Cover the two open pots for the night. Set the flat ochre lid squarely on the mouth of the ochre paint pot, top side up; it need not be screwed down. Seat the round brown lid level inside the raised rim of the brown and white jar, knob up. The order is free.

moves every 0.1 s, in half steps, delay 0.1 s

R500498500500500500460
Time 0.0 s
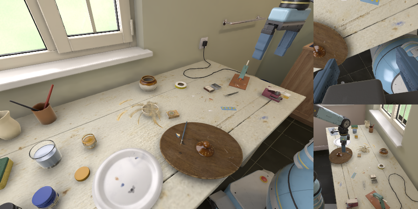C538 R590539365500600500593500536094e678426323

R494504494500500500460
R487512485500498500460
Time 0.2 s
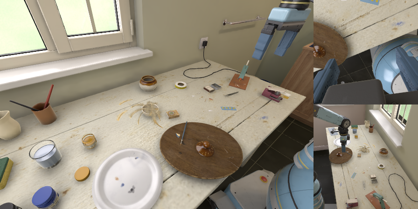C538 R590539365500600500593500536088e677426323

R471526470500498500460
R452540455500498500466
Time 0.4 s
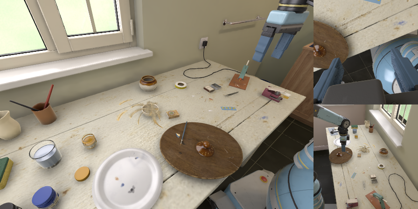C538 R587542362500600500593500537070e674426324

R439552445500498500500
R436558439500496500500
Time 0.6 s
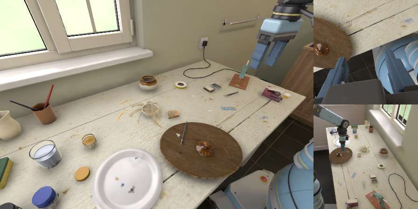C538 R580547356500600500593500538052e667426327

R435558438
R435558438499498501500
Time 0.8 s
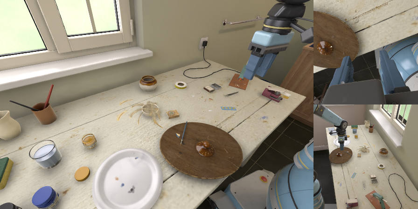C538 R573554350501600500592499539045e658426330

R435558438499496501500
R435558438
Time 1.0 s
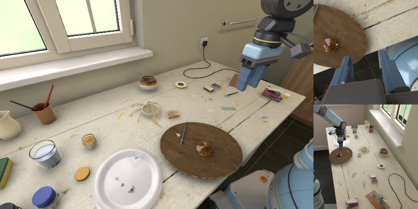C538 R568559345500600500592500540045e653427331

R435558438501498501500
R436560439501498501500
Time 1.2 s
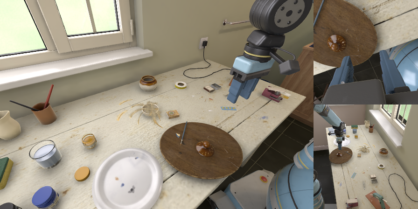C538 R561565338501600500591500541045e643429333

R438562441499496501500
R441562444
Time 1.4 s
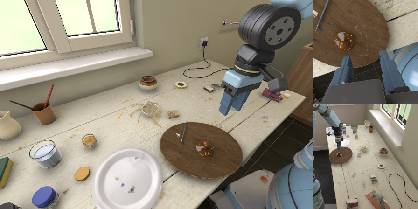C538 R552574330500600500591499542045e628434334

R446558452499498501500
R457552461500496500500
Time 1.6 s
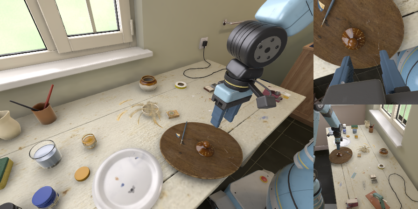C538 R546581325500600500590500543045e618438334

R471540475
R486526486
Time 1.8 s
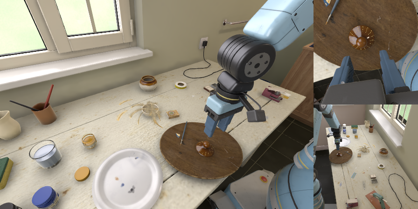C538 R543585322501600500590499544045e615440333

R496514496
hold
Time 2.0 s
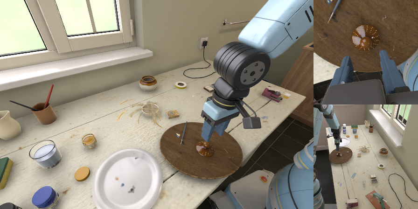C538 R542587321501600500590499544045e611442333

R500498500
hold
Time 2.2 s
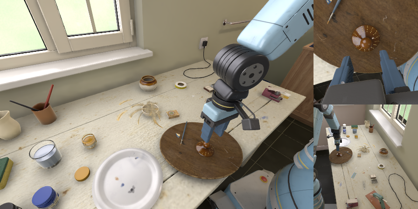C538 R542588321501600500590500544045e610442333

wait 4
R500496500
hold
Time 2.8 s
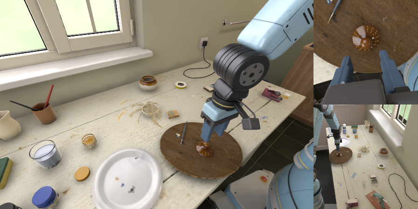C538 R542588321500600500590500544045e610442333

hold
R501500499
R501508501
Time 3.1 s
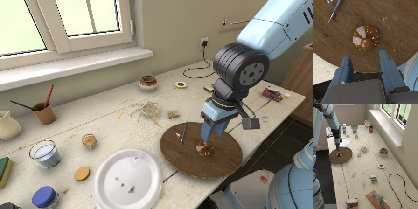C538 R542588322500600500590500544045e610442333

R502520504
R500538508
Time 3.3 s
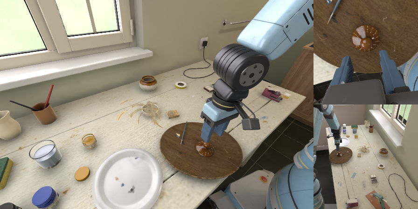C538 R542589322500600500590500544045e609443333

R500550508
R500550506
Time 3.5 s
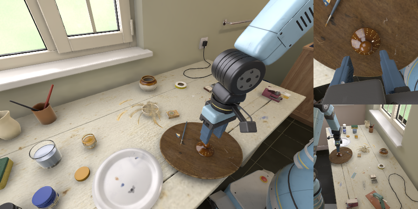C538 R542594323501600500590500544045e605445334

R500540500
R499526499
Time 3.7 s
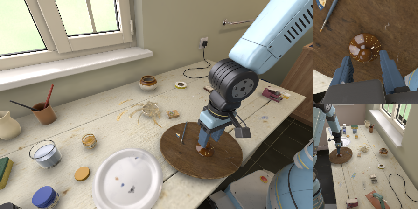C538 R542598323501600500590500544045e603447334

R500514500
R500506500
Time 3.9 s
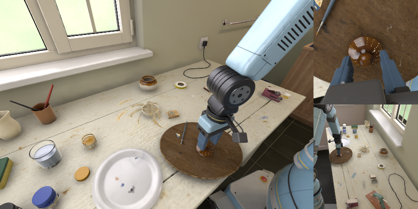C538 R542602323501600500590500544045e600449333

hold
hold
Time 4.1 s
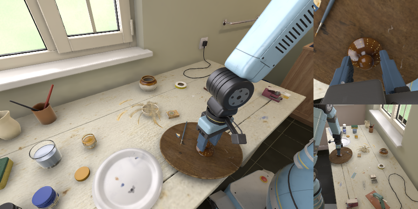C538 R542603323500600500590500544045e599449333

hold
R500496500500500500472
hold
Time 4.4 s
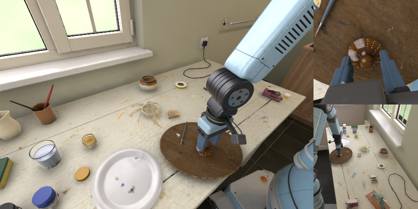C538 R542603323500600500590500544045e599449333

hold
hold
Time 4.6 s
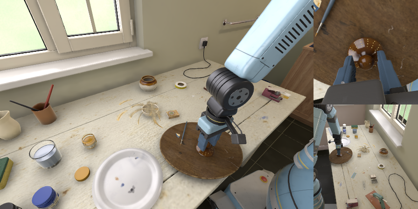C538 R542603323500600500590500544033e599449333

hold
hold
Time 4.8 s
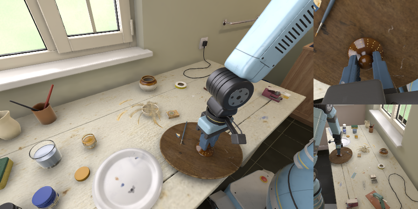C538 R542603323500600500590500544024e599449333

R501490499
R501476499500500500491
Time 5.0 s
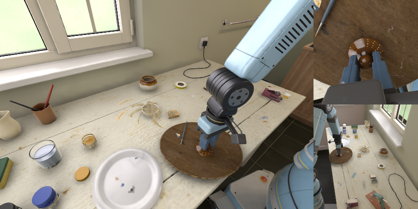C538 R542602323501600500590500544024e599449333

R497450506
R492424517
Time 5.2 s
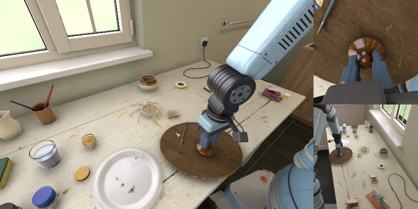C538 R542599323500600500590500544024e601448333

R483416536
R470428557
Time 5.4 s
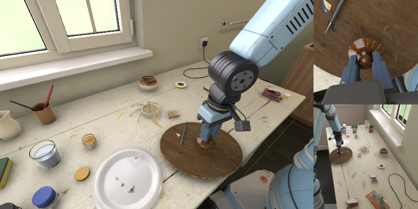C538 R541591326500600500590500544024e606444334

R460450577
R456472590
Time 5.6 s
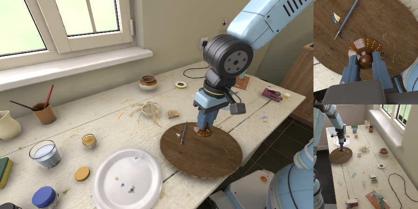C538 R536583335500600500590500544024e611442339

R454490595
R453496596
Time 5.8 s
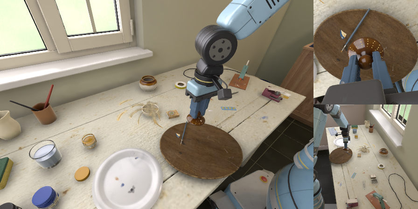C538 R532582343501600500590500544024e610443341

R451498595
R450498596
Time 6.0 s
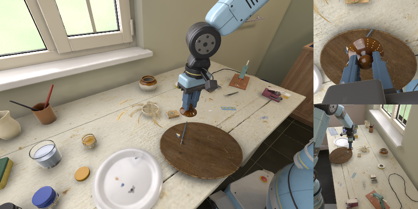C538 R527582353501600500590500544024e608445346

R451498595
R453498596
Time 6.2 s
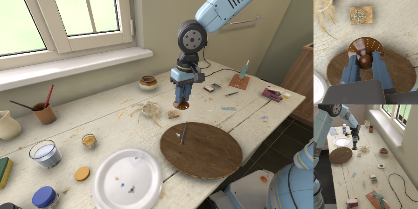C538 R521582366501600500590499544024e603450354

R453498596
R453498596
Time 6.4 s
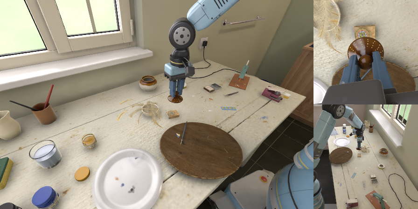C538 R517582374501600500590499544024e602452356

R451496595
R451498595501500501500
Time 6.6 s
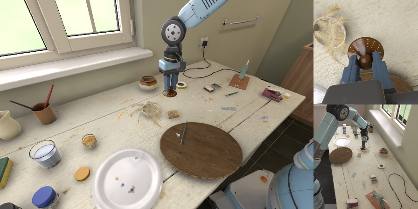C538 R512582384501600500590500544024e599456361

R453498596
R453498596
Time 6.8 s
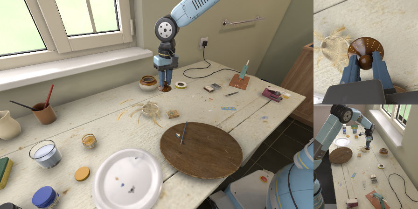C538 R506582395501600500590500544024e595460366

R451496595
R451496595
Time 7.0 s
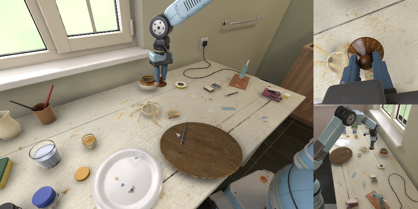C538 R501582405501600500590500544024e592465371

R451498595
R453500593
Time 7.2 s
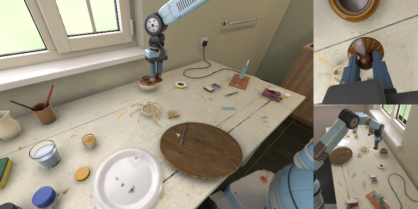C538 R495582418501600500590500544024e587475379

R458502585
R465506569
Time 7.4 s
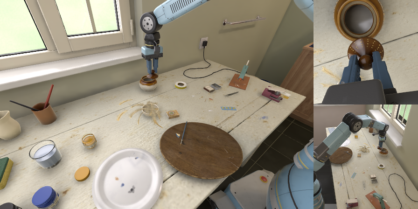C538 R491582426501600500590500544024e585479381

R476512549
R487514526
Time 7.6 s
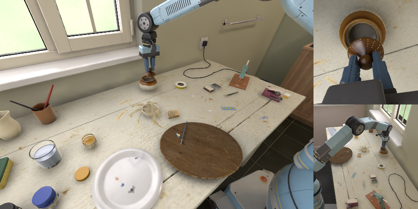C538 R488583432501600500590500544024e582486385

R495510509
R499502501
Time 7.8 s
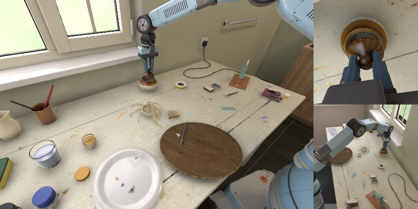C538 R486585435500600500590500544024e580491387

hold
hold
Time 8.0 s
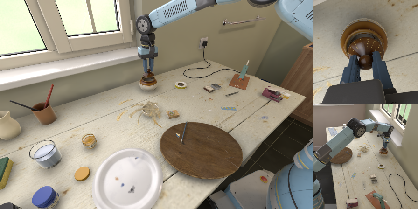C538 R486586435500600500590500544024e580491387

hold
R500500497
R500504497
R499508499
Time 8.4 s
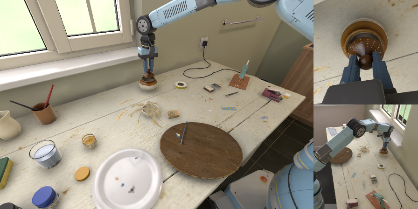C538 R486586435500600500590500544024e580491387

R499508499
R497508497
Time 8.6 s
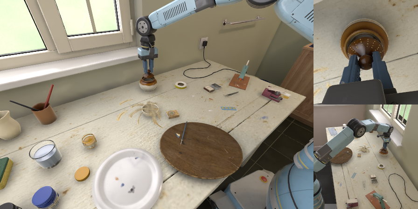C538 R486587435500600500590500544024e580492387

R500506497
R499504499
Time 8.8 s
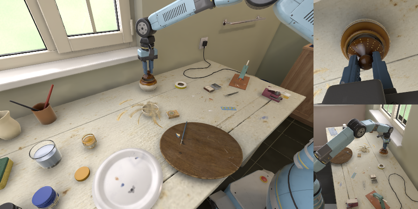C538 R486589434500600500590500544024e579492387

R500504500
R501506499
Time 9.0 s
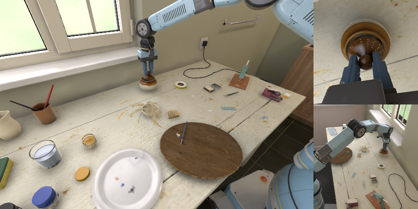C538 R486589434500600500590500544024e579493387

R501508499
R501508499
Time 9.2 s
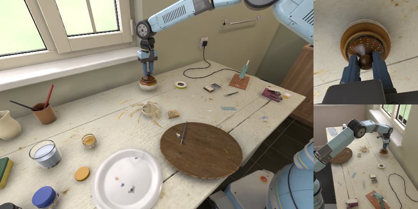C538 R486591434500600500590500544024e579493387

R500506500
R500504500
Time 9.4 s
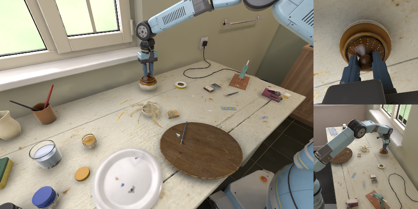C538 R486592434500600500590500544024e579494388

R500506500
R501508499
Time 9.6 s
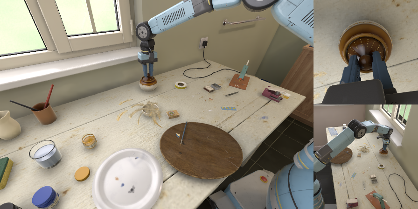C538 R486593435500600500590500544024e579494388

R501508499
R500508497
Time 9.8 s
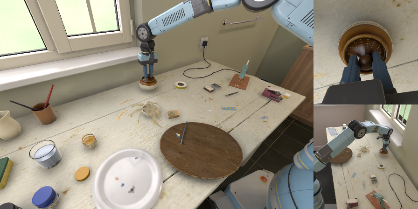C538 R486594434500600500590500544024e578495388

R501496499
R501496499
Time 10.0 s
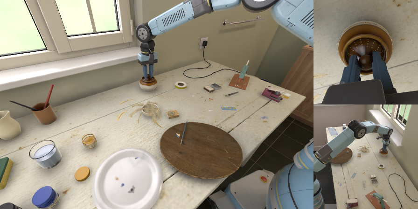C538 R486594434500600500590500544024e578494388

hold
hold
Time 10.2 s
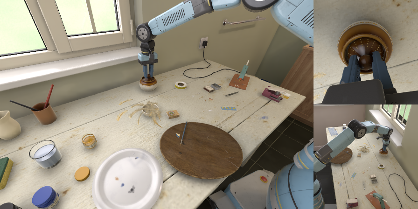C538 R486594434500600500590500544024e578494388

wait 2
R499496499500500500517
hold
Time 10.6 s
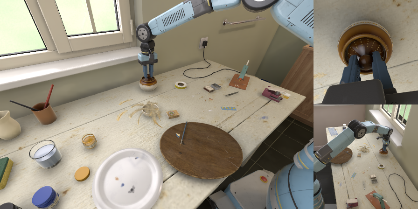C538 R486594434500600500590500544024e578495388

hold
hold
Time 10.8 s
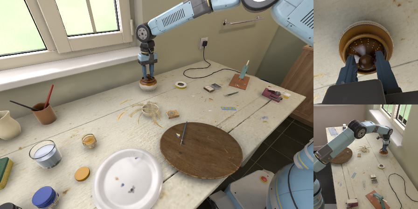C538 R486594434500600500590500544040e578495388

hold
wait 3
R501482499
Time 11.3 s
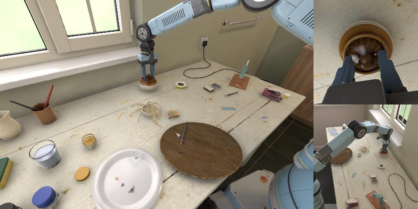C538 R486594434500600500590500544041e578495388

R500468494500498500500
R492462473501492501500
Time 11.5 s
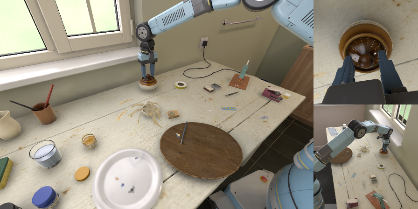C538 R486592434500600500590500544041e578494388

R484468447500486503523
R475476419502482504500
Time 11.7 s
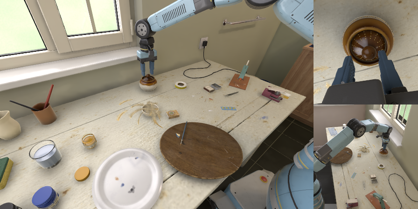C538 R484587429499600500587501549041e579490385

R471488403503480503500
R466492393503478503500
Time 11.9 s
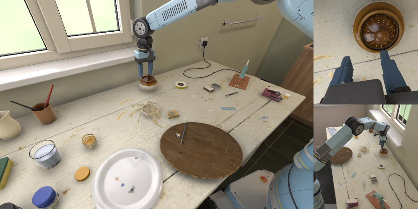C538 R482587422498600501584501554051e579488383

R468496398501476501500
R466498396500476503500
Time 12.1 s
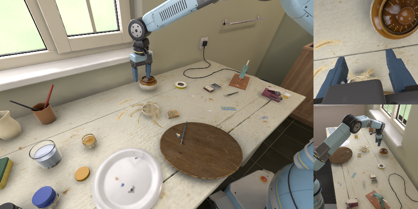C538 R478586411497600502580501560064e578486377

R468496395502478504500
R468496395502478504500
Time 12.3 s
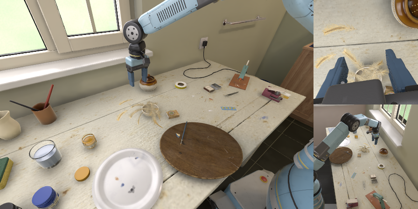C538 R474586399496600502574502567064e576485373

R468496395503476503500
R468498398503476503500
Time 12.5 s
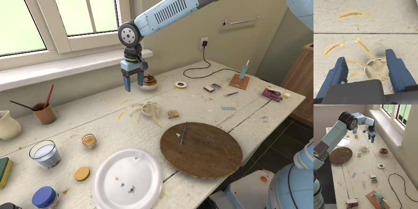C538 R471586388495600502568502573064e575484368

R468496395502478504500
R468498395502478504500
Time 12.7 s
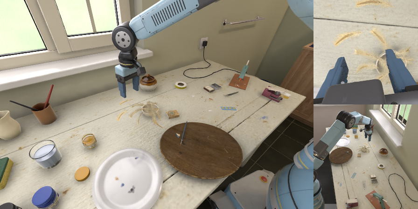C538 R466586374493600503560502580064e572483360

R468498395502478504500
R466498396500476503500
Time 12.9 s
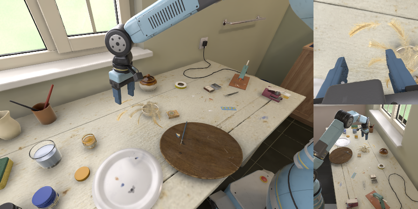C538 R464586366492600503554502584064e571484358

R466498396501476501500
R468498395503478503500
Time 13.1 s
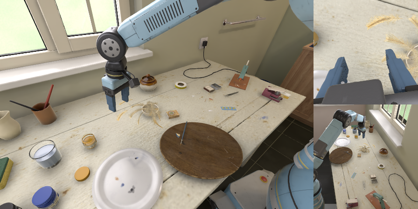C538 R459586352491600502545502589064e568486350

R468496395502478504500
R468496395502478504500
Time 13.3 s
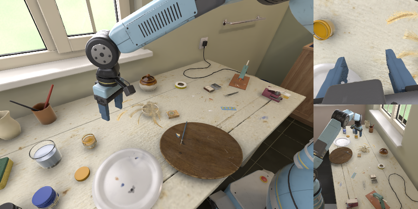C538 R457586344489599502539502592064e567486348

R468498395502476504500
R468498395502476504500
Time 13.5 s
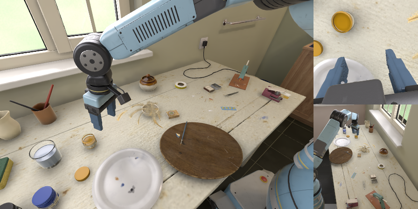C538 R453586332488599502531502595064e564489342

R468502398502478504500
R466512399502478504500
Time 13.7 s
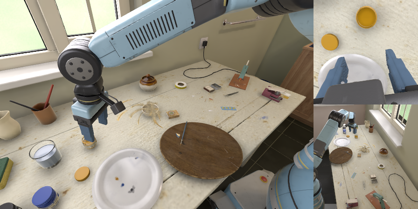C538 R448587318486599501521502598064e561493334

R467520407503478503500
R470536430503478503500
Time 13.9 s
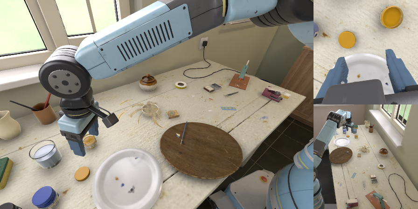C538 R446588311485599501515501599064e560496331

R478542454502478504500
R487536479500482503500
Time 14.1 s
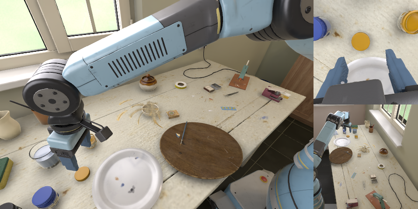C538 R443592304484599501506500600064e557502326

R494524492500486503500
R497512500
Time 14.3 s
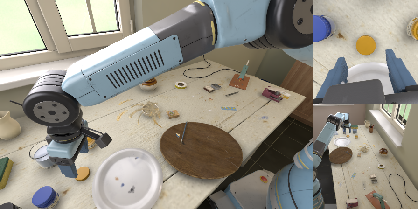C538 R441596302483599500500500600064e555505325

hold
hold
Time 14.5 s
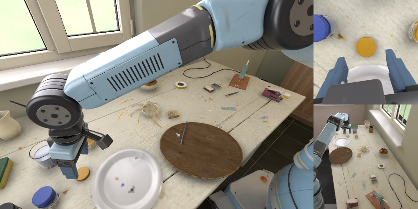C538 R441597302483598500498500600064e555506326

hold
R499508499
R496522499
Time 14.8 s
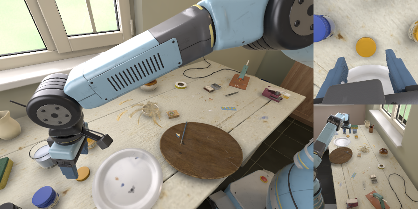C538 R441597302483598499498500600064e555506326

R493540499
R492550500
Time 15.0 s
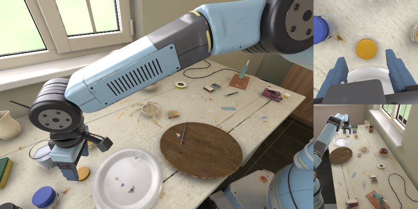C538 R440601302483598499498500600064e554508326

R493550499
R493538499
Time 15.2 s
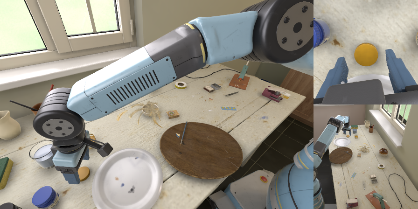C538 R439608302483599500498500600064e552514325

R496526499
R497516500
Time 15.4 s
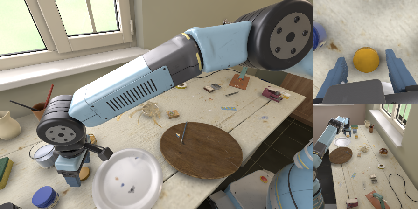C538 R439611302483598500498500600064e552516325

hold
hold
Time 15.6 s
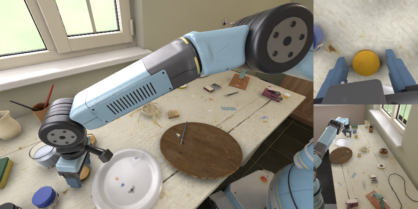C538 R439613302483598500498500600064e551517325

hold
hold
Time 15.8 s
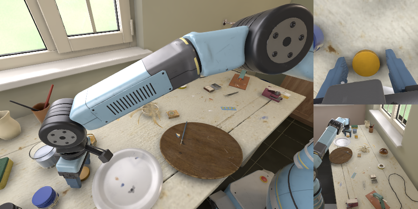C538 R439612302483598500498500600064e551517325

R501498499500498500475
hold
hold
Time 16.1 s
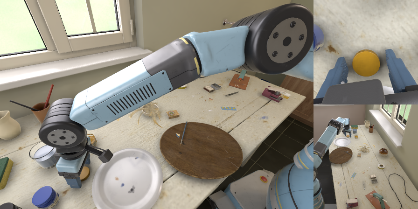C538 R439612302483598499497500600064e551517325

hold
hold
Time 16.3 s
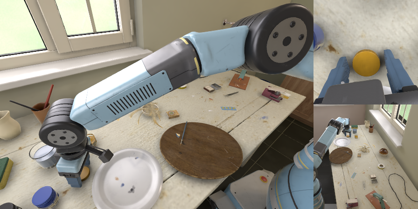C538 R439612302483598499497500600054e551517325

hold
R500494500
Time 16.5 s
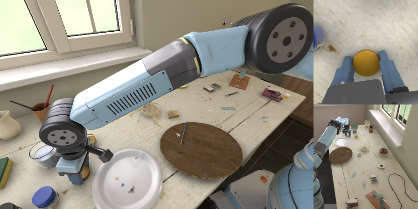C538 R439612302483598499497500600043e551517325

R500482500
R500464500500500500494
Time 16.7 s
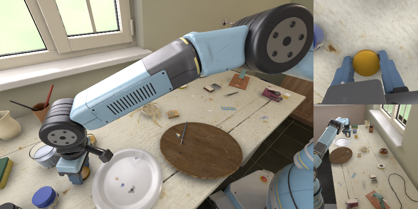C538 R439612302483598499497500600043e551517325

R500436506
R498416517e512464517
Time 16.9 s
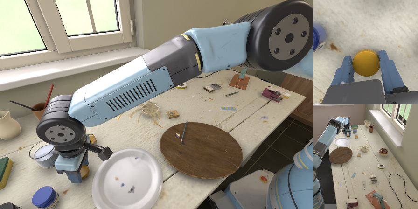C538 R439607302483598499497500600043e552513325

R497412538
R496428562
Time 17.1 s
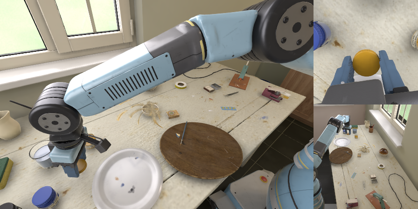C538 R438600304482598499497500600043e553511326

R494454582
R493482595
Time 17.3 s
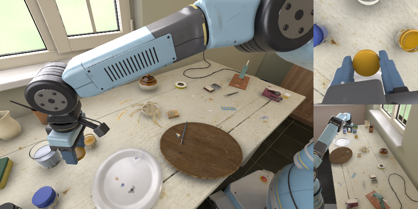C538 R438592310482598499497500600043e554508330

R491502585
R492508567
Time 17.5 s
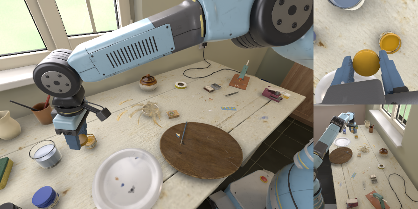C538 R437590323483598499497500600043e555508337

R494516541
R496514518
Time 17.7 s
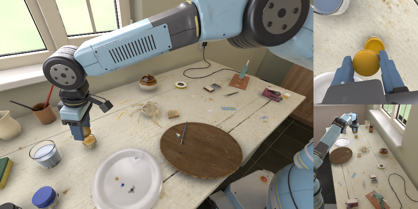C538 R436592329483598499497500600043e554510340

R499508504
hold
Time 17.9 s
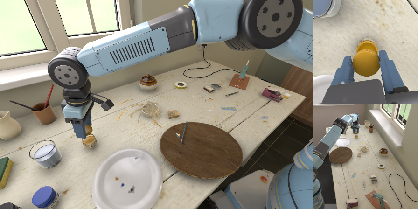C538 R436593330483598499497500600043e554511340

hold
hold
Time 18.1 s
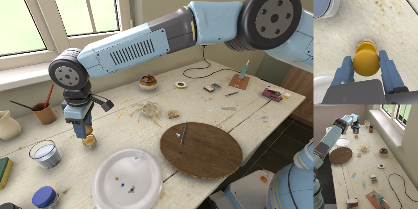C538 R436594331483598499497500600043e554511340

R499498499
R499502499
R499508499
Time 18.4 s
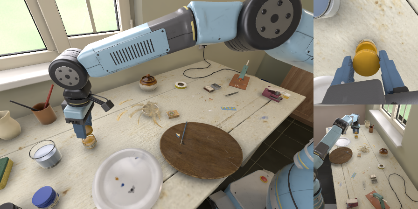C538 R435594330483598499497500600043e554512340

R499510499
R499510499
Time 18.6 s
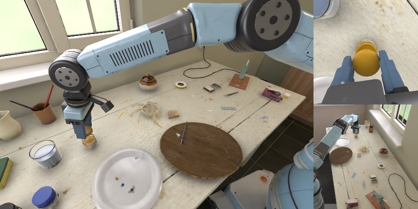C538 R435595330483598499497500600043e553513340

R499506499
R500506500
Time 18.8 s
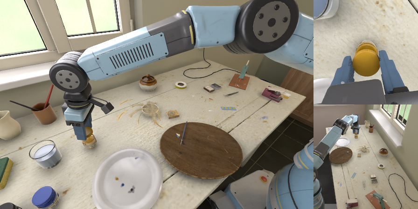C538 R435597330483598499497500600043e553513340

R500508500
R500508500
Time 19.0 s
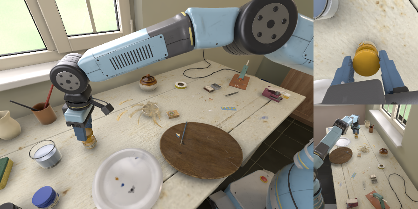C538 R435597330483598499497500600043e553514340

R499508499
R499506499
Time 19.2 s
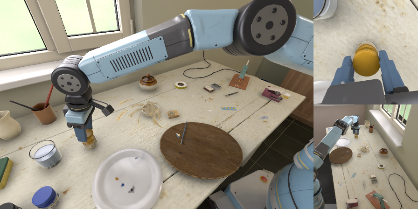C538 R435599330483598499497500600043e553515340

R500508500
R501506499
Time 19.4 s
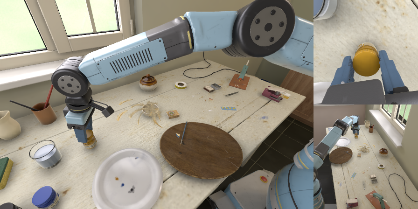C538 R435600330483598499497500600043e553515340

R501508499
R501508499
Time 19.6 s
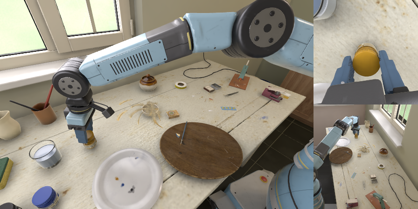C538 R435601330483598499497500600043e552516340

R500510500
R500498500
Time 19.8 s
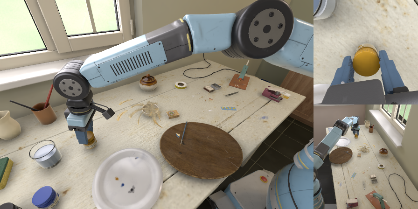C538 R435601330483598499497500600043e552516340

hold
hold
hold
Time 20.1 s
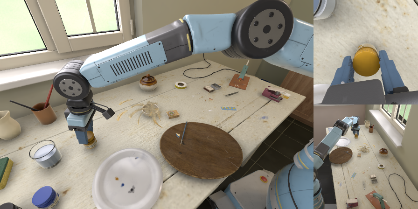C538 R435601330483598499497500600043e552516340

hold
hold
R501498499500500500517
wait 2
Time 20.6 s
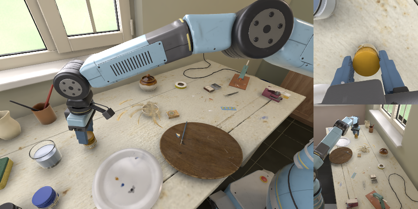C538 R435601330483598499497500600048e552516340

hold
R500496500
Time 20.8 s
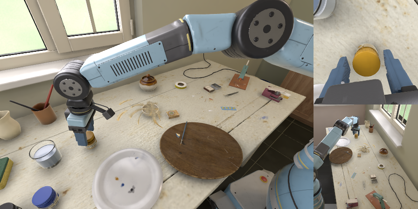C538 R435601330483598499497500600060e552516340

hold
R500496500
R501486499
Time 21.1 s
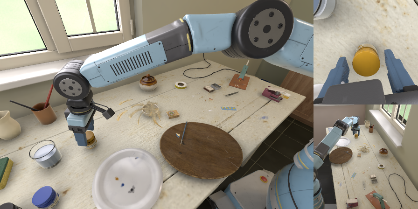C538 R435601330483598499497500600060e552516340

R504474498
R508452500
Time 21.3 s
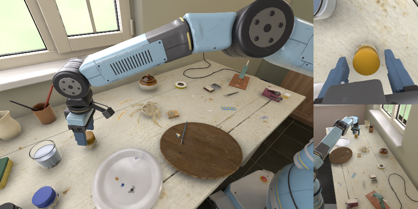C538 R435599330483598499497500600060e553514340

R511438500
R511434500
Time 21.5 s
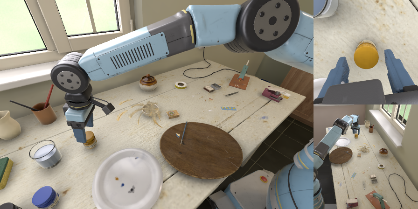C538 R436594330483598499497500600060e554512340

R508446500
R507462501
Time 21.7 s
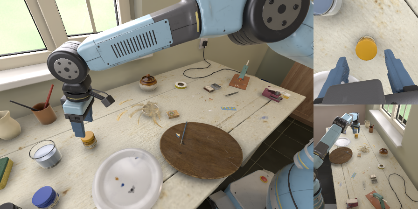C538 R437587330483598499497500600060e556506340

R506476500
hold
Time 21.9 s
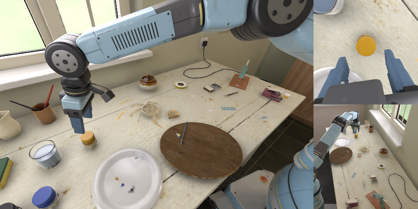C538 R438584331483598499497500600060e557504340

hold
hold
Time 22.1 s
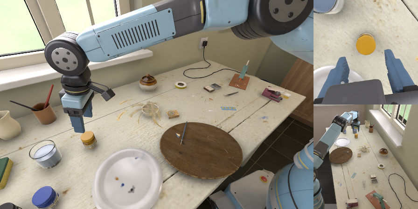C538 R438584330483598499497500600060e557504340

R500496500
hold
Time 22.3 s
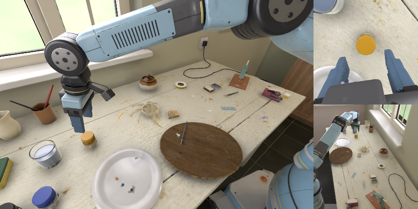C538 R438584331483598499497500600060e557504340

hold
hold
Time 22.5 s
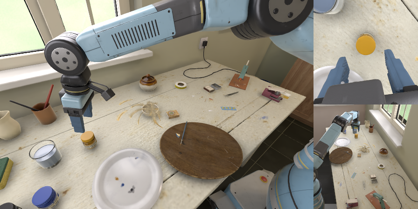C538 R438584331483598499497500600060e557504340

hold
hold
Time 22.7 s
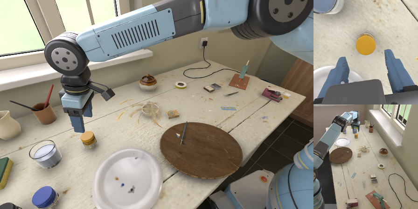C538 R438584331483598499497500600060e557504340

done
